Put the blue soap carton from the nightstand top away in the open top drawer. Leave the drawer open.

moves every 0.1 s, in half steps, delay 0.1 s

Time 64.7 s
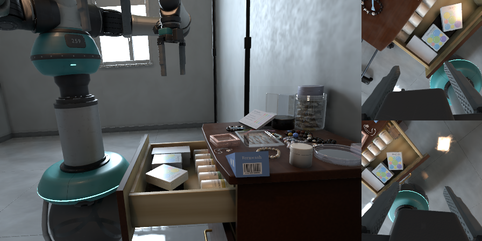C513 R464479370500600500430500429080e398429365 L495503443500600499430500428080e503453510

hold
R500504500 L500504500
R500512500e500512500 L500512500e500512500
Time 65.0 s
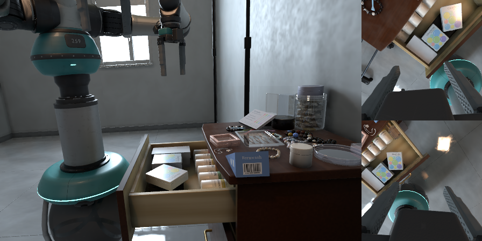C513 R464479370500600500430500429080e398429365 L495503443500600499430500428080e503453510

R500518500e500518500 L500518500e500518500
R500512500e500514500 L500512500e502514500
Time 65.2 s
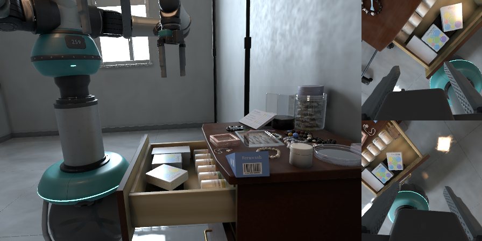C513 R464481370500600500430500429080e398430365 L495505443500600499430500428080e503454510

R500502500
hold
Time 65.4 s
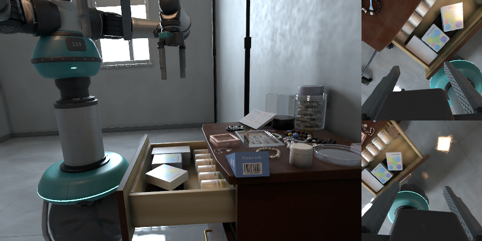C513 R464482370500600500430500429080e398432365 L495506443500600499430500428080e503456510

hold
hold
L493514483500500500460
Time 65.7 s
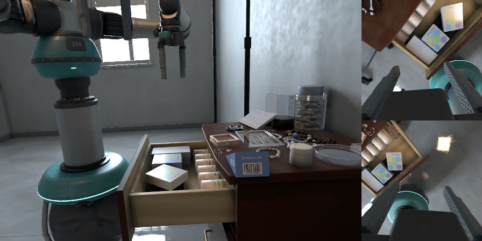C513 R464482370500600500430500429080e398432365 L495506443501600499430500428080e503456510

L487530465500498500460
L481546444500496500460
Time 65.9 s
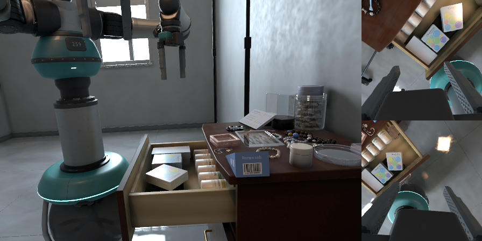C513 R464482370500600500430500429080e398432365 L495507442500600499430500428080e503456509

L476556430500496500460
L473562421500496500460
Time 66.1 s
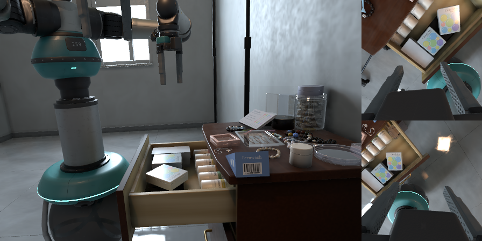C513 R464482370500600500430500429080e398432365 L493512436500600499431500427062e504459503

L473564421500496500460
L473564423500496500460
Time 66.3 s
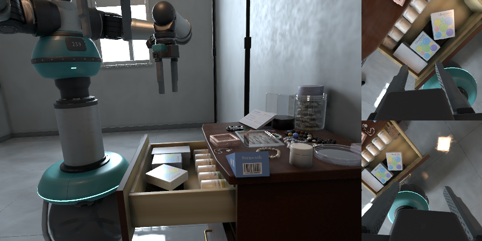C513 R464482370500600500430500429080e398432365 L490518428500600500433500426044e504463494

L473566423498496500465
L475568423498494500500
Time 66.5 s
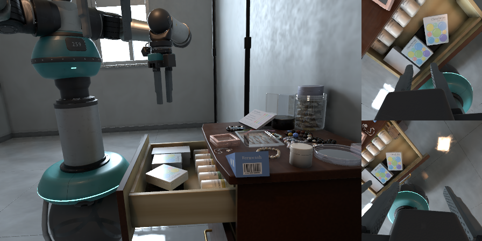C513 R464482370500600500430500429080e398432365 L488524421500600500433500425031e503467485

L474570427
L474570429500496500500e466530429
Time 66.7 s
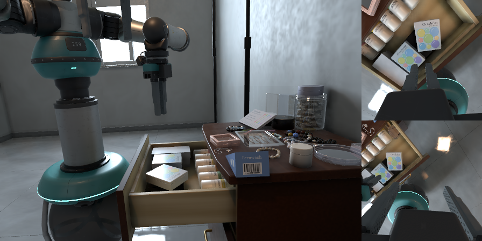C513 R464482370500600500430500429080e398432365 L484533411500600500435500424008e500471477

L478574434500496500500e462530432
L481582440498496500500e459536442
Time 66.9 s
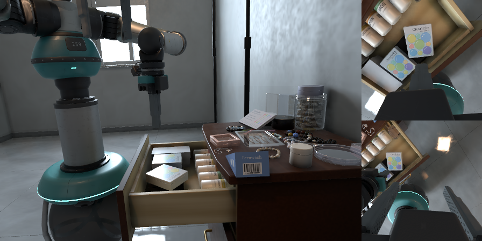C513 R464482370500600500430500429080e398432365 L482539405500600501436500423000e496475469

L482584450
L487568465
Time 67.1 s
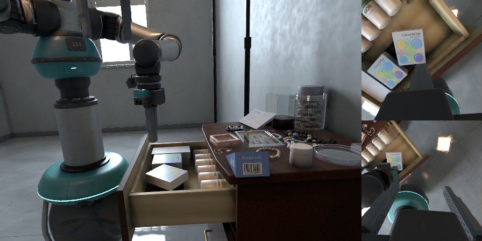C513 R464482370500600500430500429080e398432365 L480547398500600501437500422000e492479462

L492548475498498500500
L497526488
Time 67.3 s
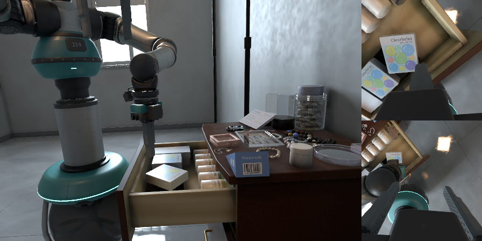C513 R464482370500600500430500429080e398432365 L478558392500600501438500422000e487482457

hold
hold
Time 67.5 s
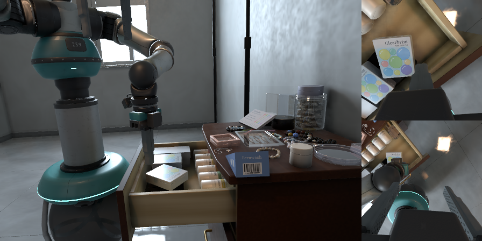C513 R464482370500600500430500429080e398432365 L477561390500600500439500421000e485484456

hold
L500522500
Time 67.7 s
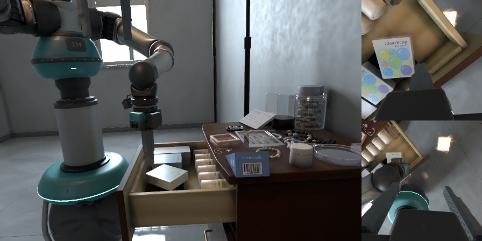C513 R464482370500600500430500429080e398432365 L477561390500600500438500421000e485484456

L500546500
L498564502
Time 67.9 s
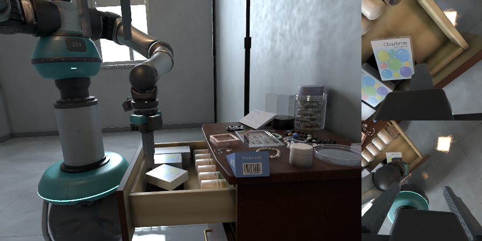C513 R464482370500600500430500429080e398432365 L477564391500600500439500421000e484485456

L502566502500502498500
L508554503500500498500
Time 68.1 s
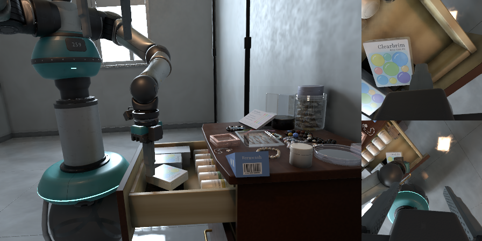C513 R464482370500600500430500429080e398432365 L477571391500600500438500421000e482488455

L514534503500496500500
L520516506500488500500
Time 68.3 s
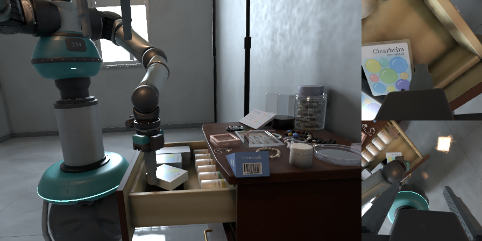C513 R464482370500600500430500429080e398432365 L478577391500600500439500421000e479490453

L525504510500480500500
L529502513500476500500
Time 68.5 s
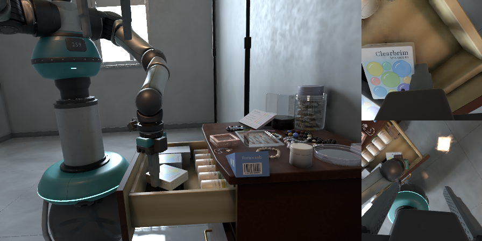C513 R464482370500600500430500429080e398432365 L480578392500600500443500418000e478491453

L531500511500476500500
L529500509500476500500
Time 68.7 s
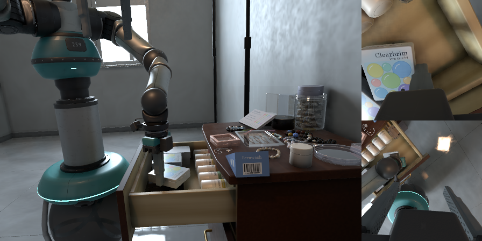C513 R464482370500600500430500429080e398432365 L484578393500600500451500413000e479491455

L529500509500476500500
L526500506500478500500
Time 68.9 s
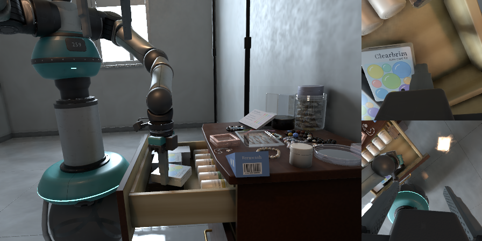C513 R464482370500600500430500429080e398432365 L486578394500600500457500410000e480491455

L520500504500482498500
L510500503500490498500e504492498
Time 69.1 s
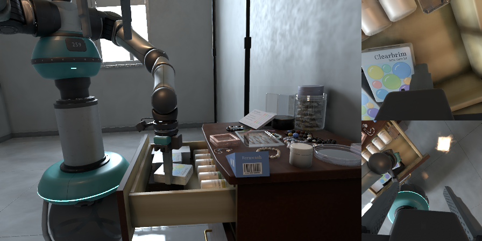C513 R464482370500600500430500429080e398432365 L490578395500600500467500406000e480491456

hold
L502500500
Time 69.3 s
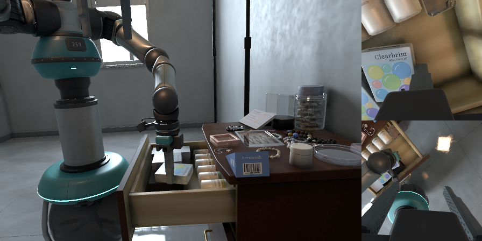C513 R464482370500600500430500429080e398432365 L490578395500600500469500405000e480490456

hold
L500496498
L501480490498502500500
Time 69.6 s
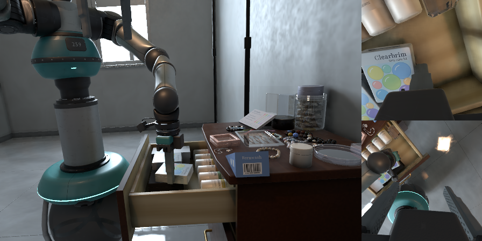C513 R464482370500600500430500429080e398432365 L491578395500600500469500405000e481490456

L502460480494508497540
L504442478489520491540
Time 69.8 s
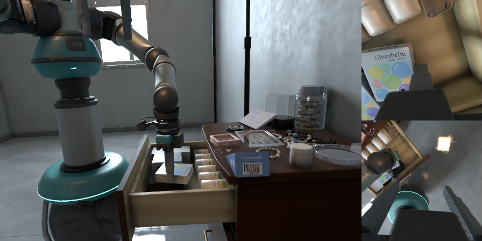C513 R464482370500600500430500429080e398432365 L491576394500600500469500405000e481489456

L504428480481530484540
L505420484478536482540
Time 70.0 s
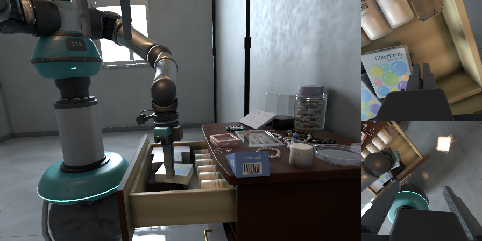C513 R464482370500600500430500429080e398432365 L491570391503600496462497407009e484487458

L507420485478538482540
L516428483478538482540
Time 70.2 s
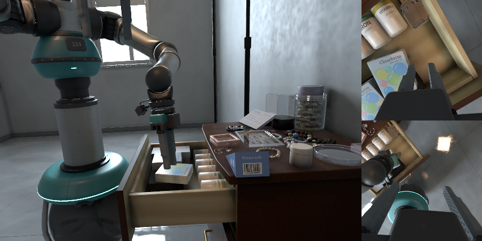C513 R464482370500600500430500429080e398432365 L492561390509599486450493414027e490484463

L526434484478538482540e532466541
L539444487478538482535
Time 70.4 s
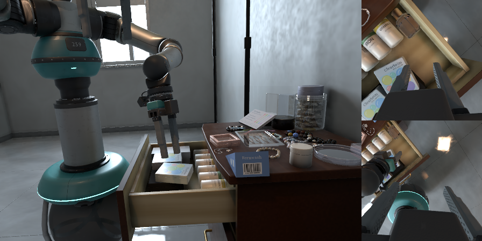C513 R464482370500600500430500429080e398432365 L493553388514596476437490423045e494481468

L551454490478538482500
L567466492477538484500
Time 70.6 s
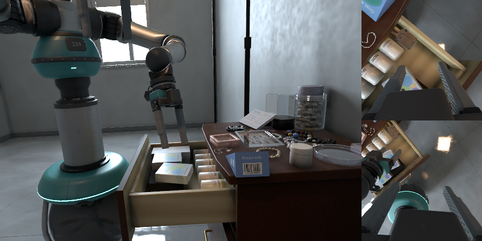C513 R464482370500600500430500429080e398432365 L497546387516593466426489434063e497477473

L581474493477538484500
L591482496478536482500
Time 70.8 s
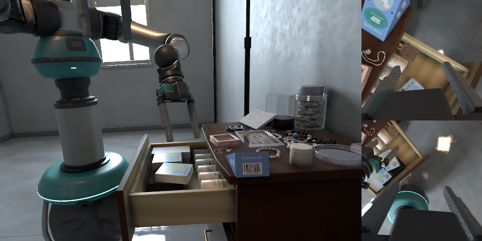C513 R464482370500600500430500429080e398432365 L504542386516588456416489446080e499475478

L593484496478536482500
L585486497479534484500
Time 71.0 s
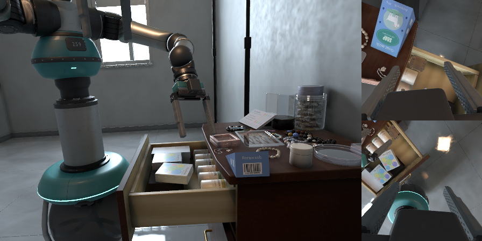C513 R464482370500600500430500429080e398432365 L514540385515583447409490459080e500474483

L576488499481532484500
L568490500483528486500
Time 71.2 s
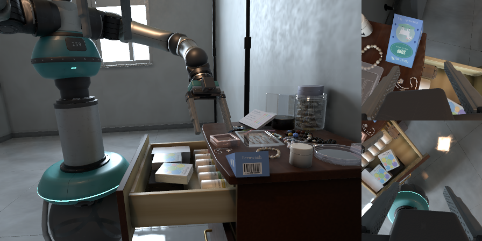C513 R464482370500600500430500429080e398432365 L523539385512578438404493472080e501474485

L556492499485522489500
L536492499489516491500
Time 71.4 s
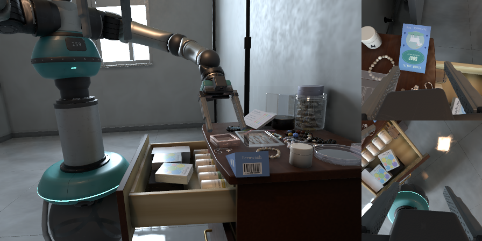C513 R464482370500600500430500429080e398432365 L531538385510573433402496482080e501475486

L516498499495508493500
hold
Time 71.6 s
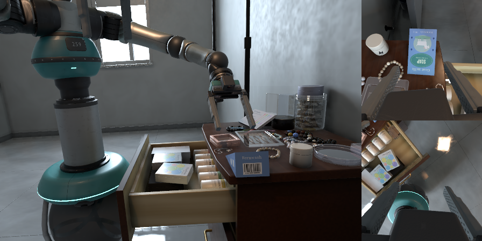C513 R464482370500600500430500429080e398432365 L536537385508570429401499488080e500477485

hold
hold
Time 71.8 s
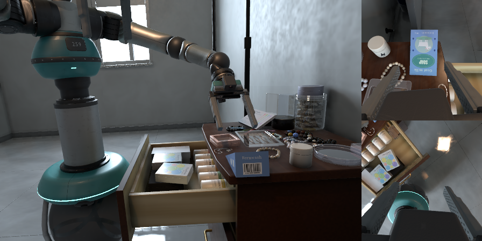C513 R464482370500600500430500429080e398432365 L536537385508569428401500489080e500477485

L502514482
L503528464502502500500
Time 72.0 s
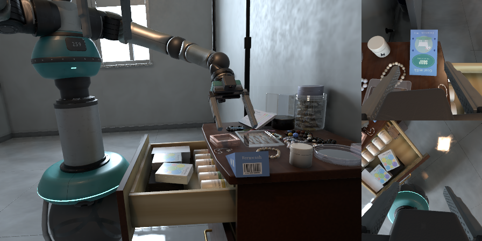C513 R464482370500600500430500429080e398432365 L536537385508569428401500489080e500477485

L500540454
L502544452500498500500
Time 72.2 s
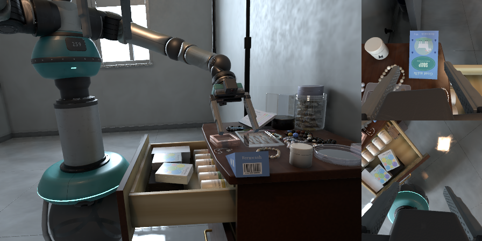C513 R464482370500600500430500429080e398432365 L536540381507570429401500490080e498479479

L500542456500494500500
L499536464500490500500
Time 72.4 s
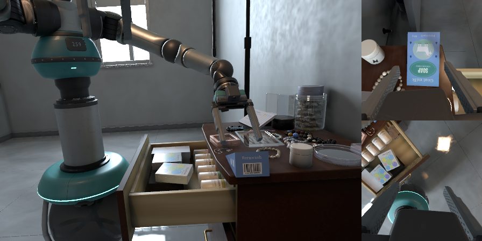C513 R464482370500600500430500429080e398432365 L537544376507570429401500490080e494482471

L502526476500486500500
L501518486502486498500
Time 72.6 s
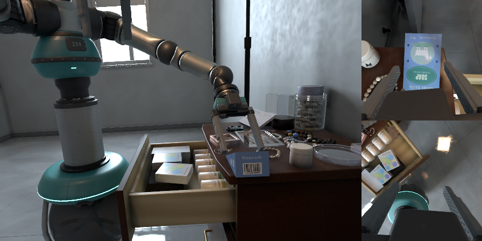C513 R464482370500600500430500429080e398432365 L536548372509570429401500487080e490483463

L494506495504488498500
L482502502508492501500
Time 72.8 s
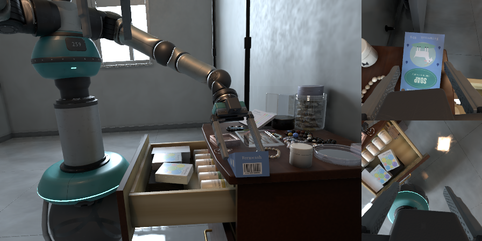C513 R464482370500600500430500429080e398432365 L536550370512570429402500482080e488484461

L473504510512494503500e522478518
L469506509516494505500e518472506
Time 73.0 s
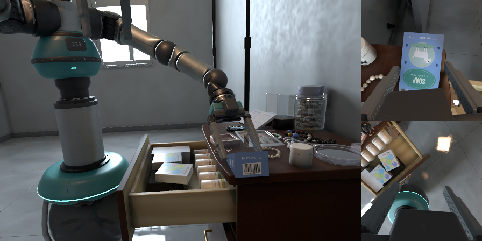C513 R464482370500600500430500429080e398432365 L535550370516572432402501478080e490483463

L471506509523494508500
L471504507527494508500
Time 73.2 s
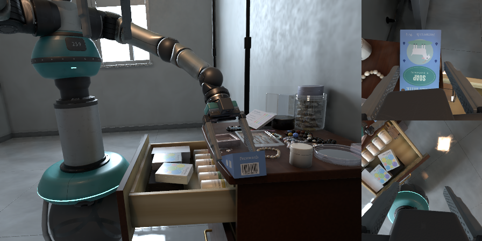C513 R464482370500600500430500429080e398432365 L532551371516576437403501476080e492480464

L477502506524494506500
L485500507518496506500
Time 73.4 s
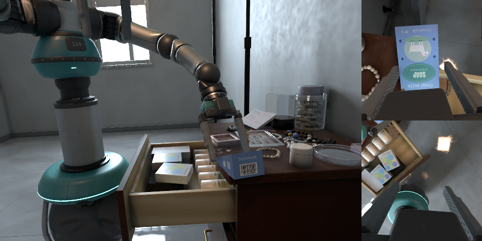C513 R464482370500600500430500429080e398432365 L528552372515582445403500474080e492477462

L492500503
hold
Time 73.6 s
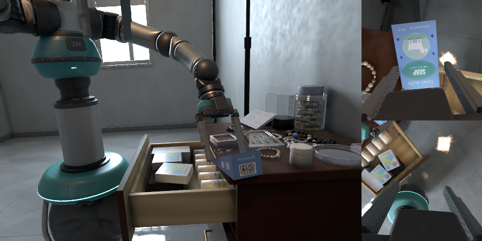C513 R464482370500600500430500429080e398432365 L527552373514586451404500472080e491476459

hold
L507498491
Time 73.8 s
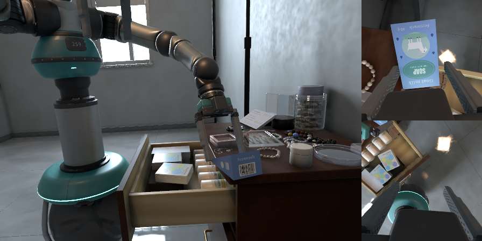C513 R464482370500600500430500429080e398432365 L526552373514587452404500472080e491476459

L512498483498498500500
L512498479498496500500
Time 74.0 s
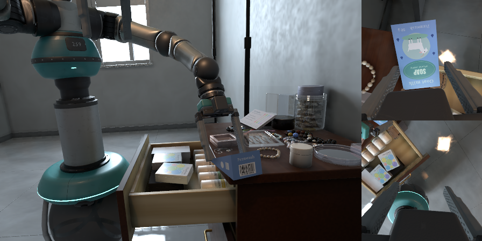C513 R464482370500600500430500429080e398432365 L527551372514587452404500472080e490476458

L510498481498496498500
L505498488
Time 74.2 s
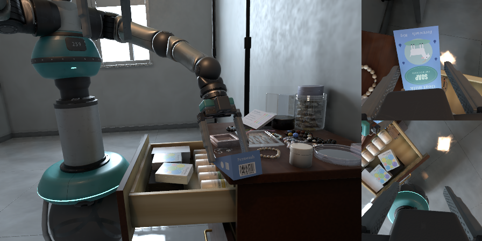C513 R464482370500600500430500429080e398432365 L528551370515586451404500471080e488476454

L502500496
hold
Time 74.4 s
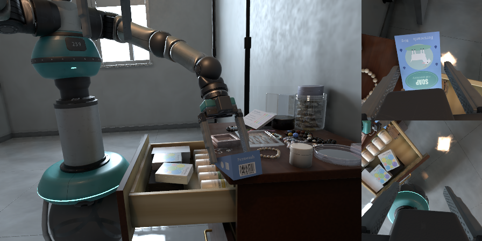C513 R464482370500600500430500429080e398432365 L529551368516586451405500470080e486477452

L500500500500500500497
hold
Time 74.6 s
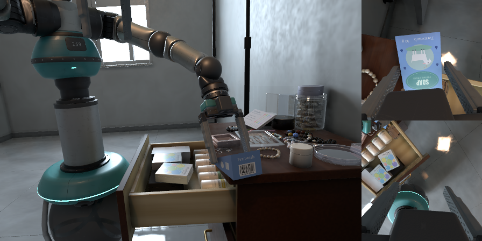C513 R464482370500600500430500429080e398432365 L529551368516586451405500470080e486477452

L500500500500500500497
hold
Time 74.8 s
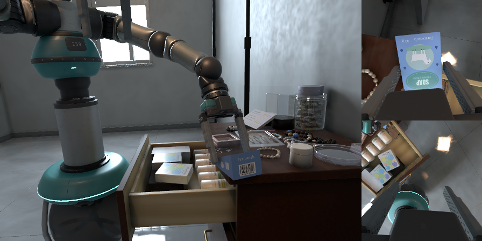C513 R464482370500600500430500429080e398432365 L529551368516586451405500470077e486477452

L500500500500500500497
hold
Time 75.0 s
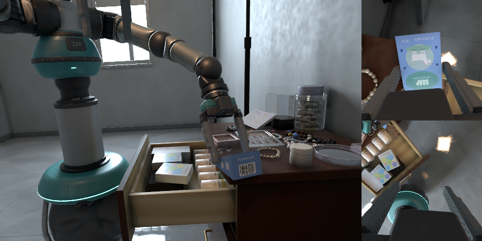C513 R464482370500600500430500429080e398432365 L529551368516586451405500470074e486477452

L500500500500500500497
hold
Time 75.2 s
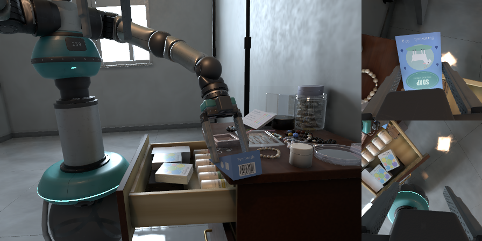C513 R464482370500600500430500429080e398432365 L529551368516586451405500470071e486477452

L500500500500500500497
hold
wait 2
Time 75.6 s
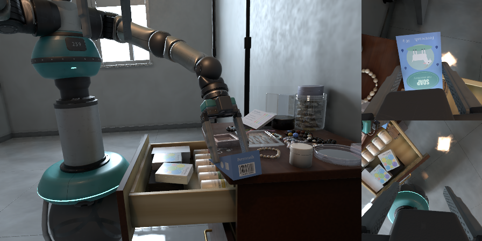C513 R464482370500600500430500429080e398432365 L529551368516586451405500470069e486477452

L494476501500494500500
L486456503500486500500
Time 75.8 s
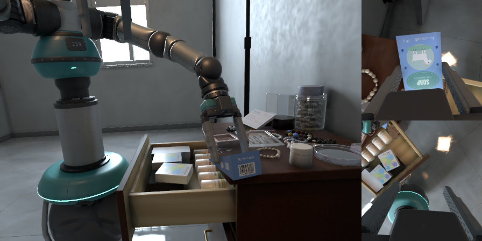C513 R464482370500600500430500429080e398432365 L529551368516586451405500469069e486477452

L475454510500476500500
L463466515500468500500e532454527
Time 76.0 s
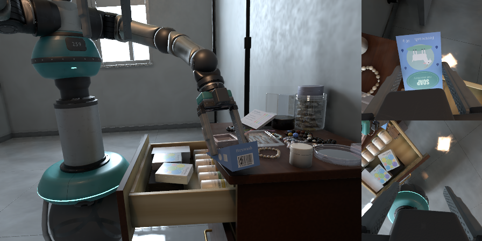C513 R464482370500600500430500429080e398432365 L527545369519586452407501463069e490473456

L458480516500464502500e519462514
L458494516500462502500
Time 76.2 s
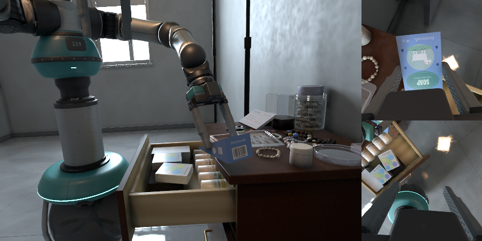C513 R464482370500600500430500429080e398432365 L523542371526586455412501452069e494468459

L458502518500462500500
L458502516500462500500
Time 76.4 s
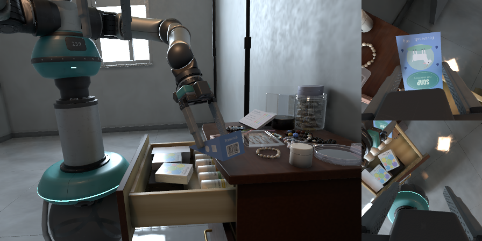C513 R464482370500600500430500429080e398432365 L518542373531586459420501440069e495466460

L458502516500462502500
L457504514500462502500
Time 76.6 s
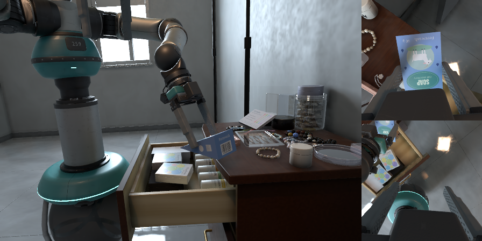C513 R464482370500600500430500429080e398432365 L514542375537586464429501429069e495465459

L456506516500464500500
L456506518500464500500e484508474
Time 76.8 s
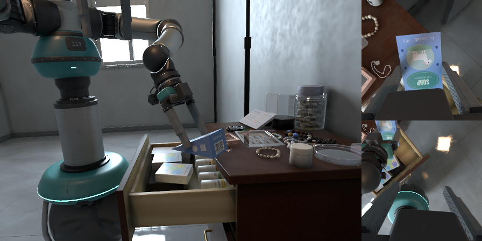C513 R464482370500600500430500429080e398432365 L509543376541586469440500420069e493466457

L458508518500462500500e482506474
L458512516500462500500e478510474
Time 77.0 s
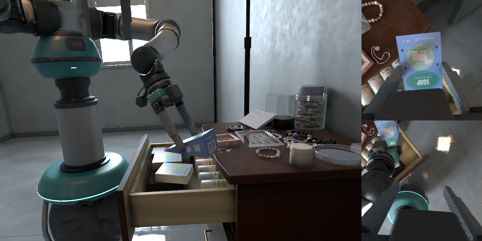C513 R464482370500600500430500429080e398432365 L504543378545586475452500413069e492467455

L456520516500464500500
L456526518500464500500
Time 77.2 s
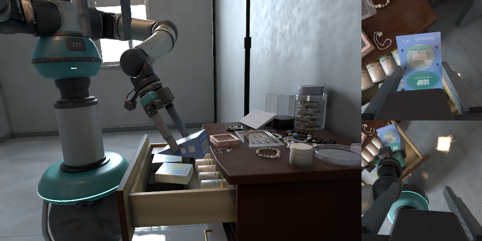C513 R464482370500600500430500429080e398432365 L500545380548586482464500407069e489468452

L456540518500464500500
L458548518500466500500
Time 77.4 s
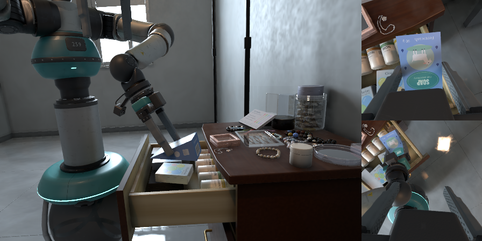C513 R464482370500600500430500429080e398432365 L495548382550586488478500403069e486471449

L465544515500472500500
L475534510500480500500
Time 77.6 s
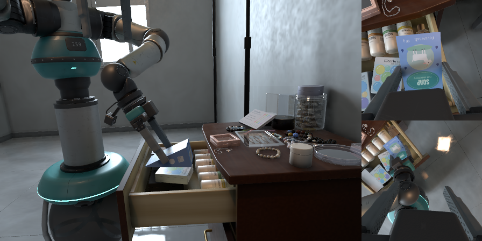C513 R464482370500600500430500429080e398432365 L490554384551586495490500401069e482476446

L488518505500490500500
hold
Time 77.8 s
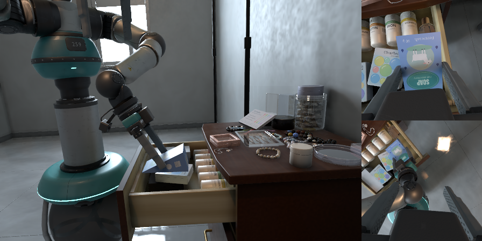C513 R464482370500600500430500429080e398432365 L488557385551586498496500400069e479479445

L500500500
hold
L500504500
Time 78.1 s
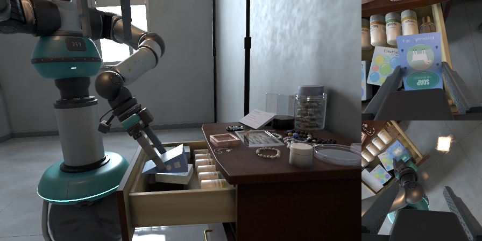C513 R464482370500600500430500429080e398432365 L488557385551586498497500400069e478479444

L500520498
L498538496
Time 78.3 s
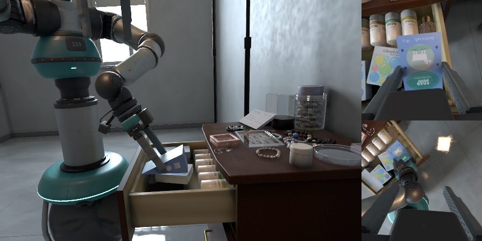C513 R464482370500600500430500429080e398432365 L488558385551586498497500400069e478479445

L498550496
L500556498e467528487
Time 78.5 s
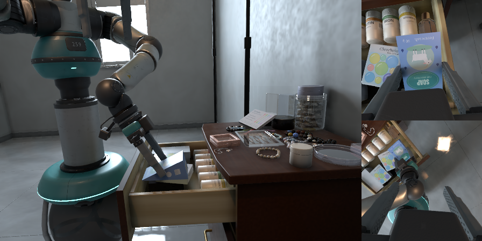C513 R464482370500600500430500429080e398432365 L488563384551586498497500400069e476482444

L500552500e469524491
L498546502e470524493
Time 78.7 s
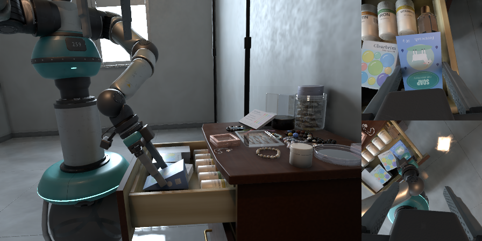C513 R464482370500600500430500429080e398432365 L488570384551586498497500400069e472485443

L498544502e470524495
L498542502
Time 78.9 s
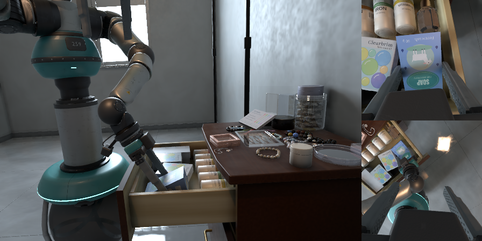C513 R464482370500600500430500429080e398432365 L488575384551586498497500400069e469487442

L498538502
L498536500
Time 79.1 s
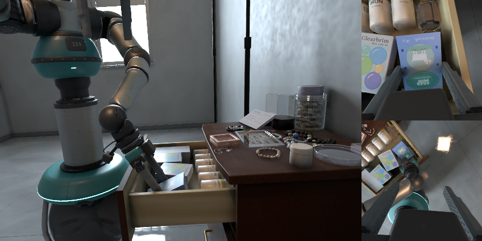C513 R464482370500600500430500429080e398432365 L488579384551586498497500400069e465490442

L500530498
L500522500
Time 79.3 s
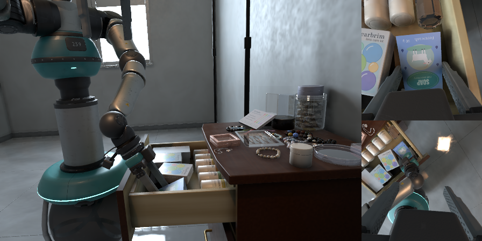C513 R464482370500600500430500429080e398432365 L488583384551586498496500400069e461492441

L500510500
hold
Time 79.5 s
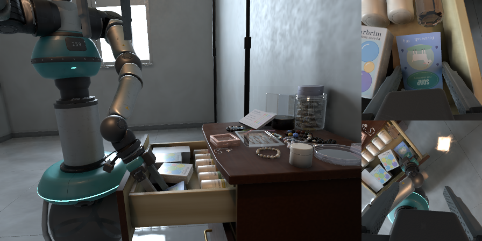C513 R464482370500600500430500429080e398432365 L488585384551586498497500400069e458494441

hold
L500500500500500500506
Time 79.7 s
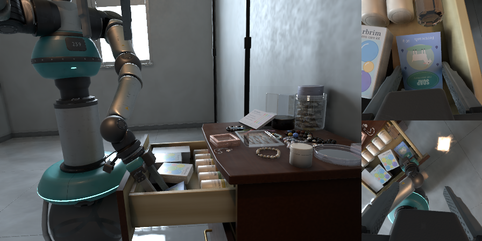C513 R464482370500600500430500429080e398432365 L488585384551586498496500400069e457494441

hold
hold
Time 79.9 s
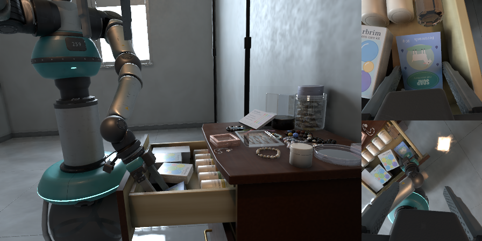C513 R464482370500600500430500429080e398432365 L488585384551586498496500400075e457494441

hold
L500498500
L498480500
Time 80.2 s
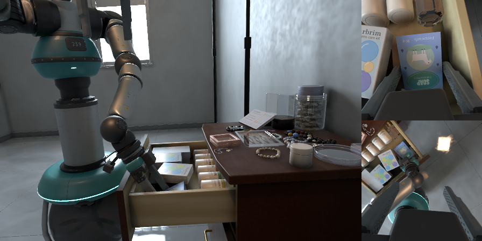C513 R464482370500600500430500429080e398432365 L488585384551586498496500400075e457494441

L498458500
L496440500
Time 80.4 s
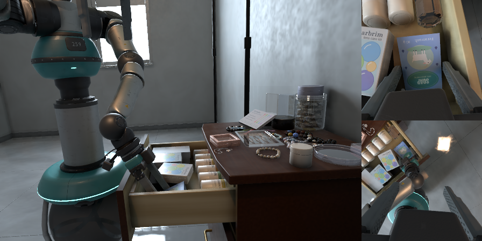C513 R464482370500600500430500429080e398432365 L487582384551586498496500400075e460493441

L492428501e556458505
L488414501e554450503
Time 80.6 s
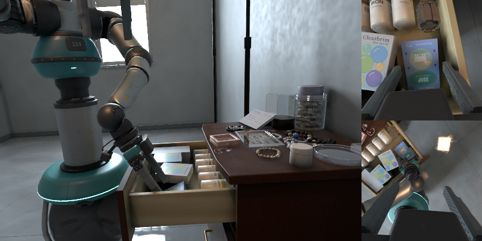C513 R464482370500600500430500429080e398432365 L487575384551586498496499400075e466490442

L484404501502500500505e546448502
L478402500e536450501
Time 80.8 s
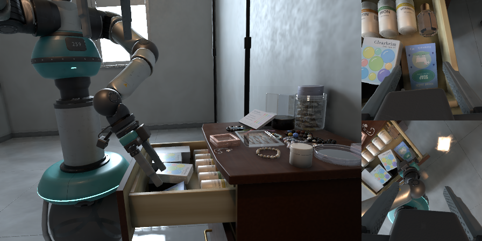C513 R464482370500600500430500429080e398432365 L485565384551586498496500400075e472484443

L478408502e528454499
L482428502e518464498
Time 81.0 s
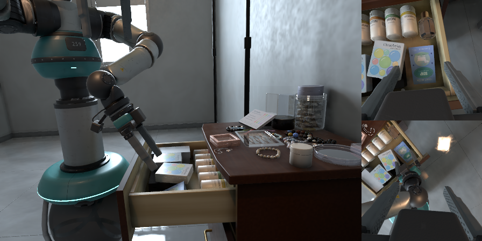C513 R464482370500600500430500429080e398432365 L482554385551586498496500400080e477479443

L486450501e509474495
L492474499
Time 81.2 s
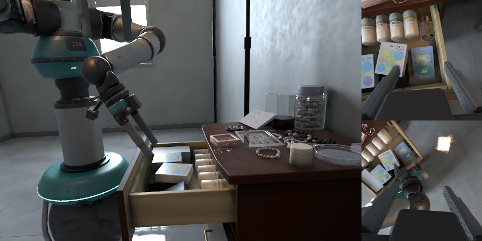C513 R464482370500600500430500429080e398432365 L481547385551586498496500400080e479475443

L498492500
hold
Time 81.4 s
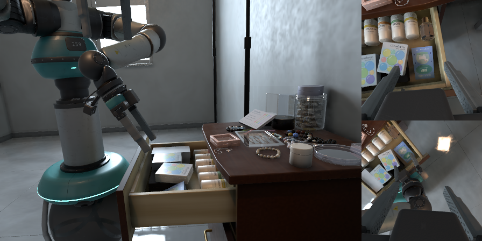C513 R464482370500600500430500429080e398432365 L480545385551586498496500400080e479473443

hold
hold
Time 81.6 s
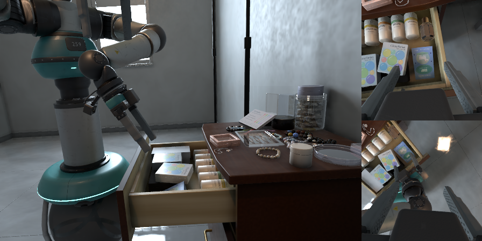C513 R464482370500600500430500429080e398432365 L480545385551586498496500400080e480473443

hold
hold
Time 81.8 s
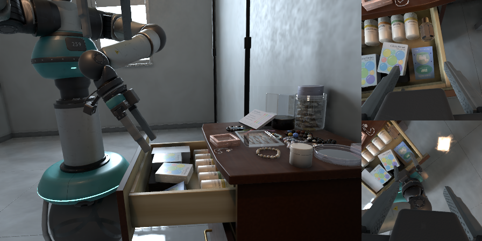C513 R464482370500600500430500429080e398432365 L480545385551586498496500400080e479473443

hold
hold
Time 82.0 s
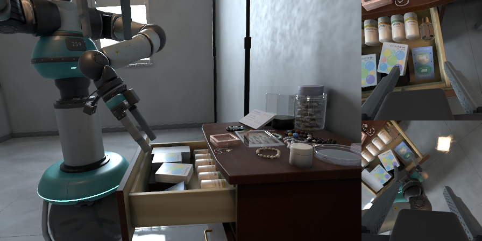C513 R464482370500600500430500429080e398432365 L480545385551586498496500400080e479473443

hold
hold
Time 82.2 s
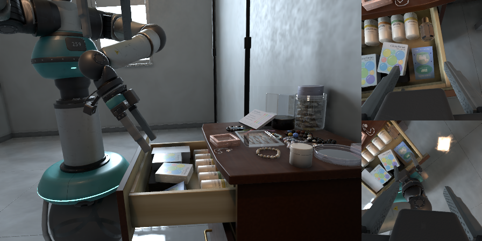C513 R464482370500600500430500429080e398432365 L480545385551586498496500400080e479473443

done
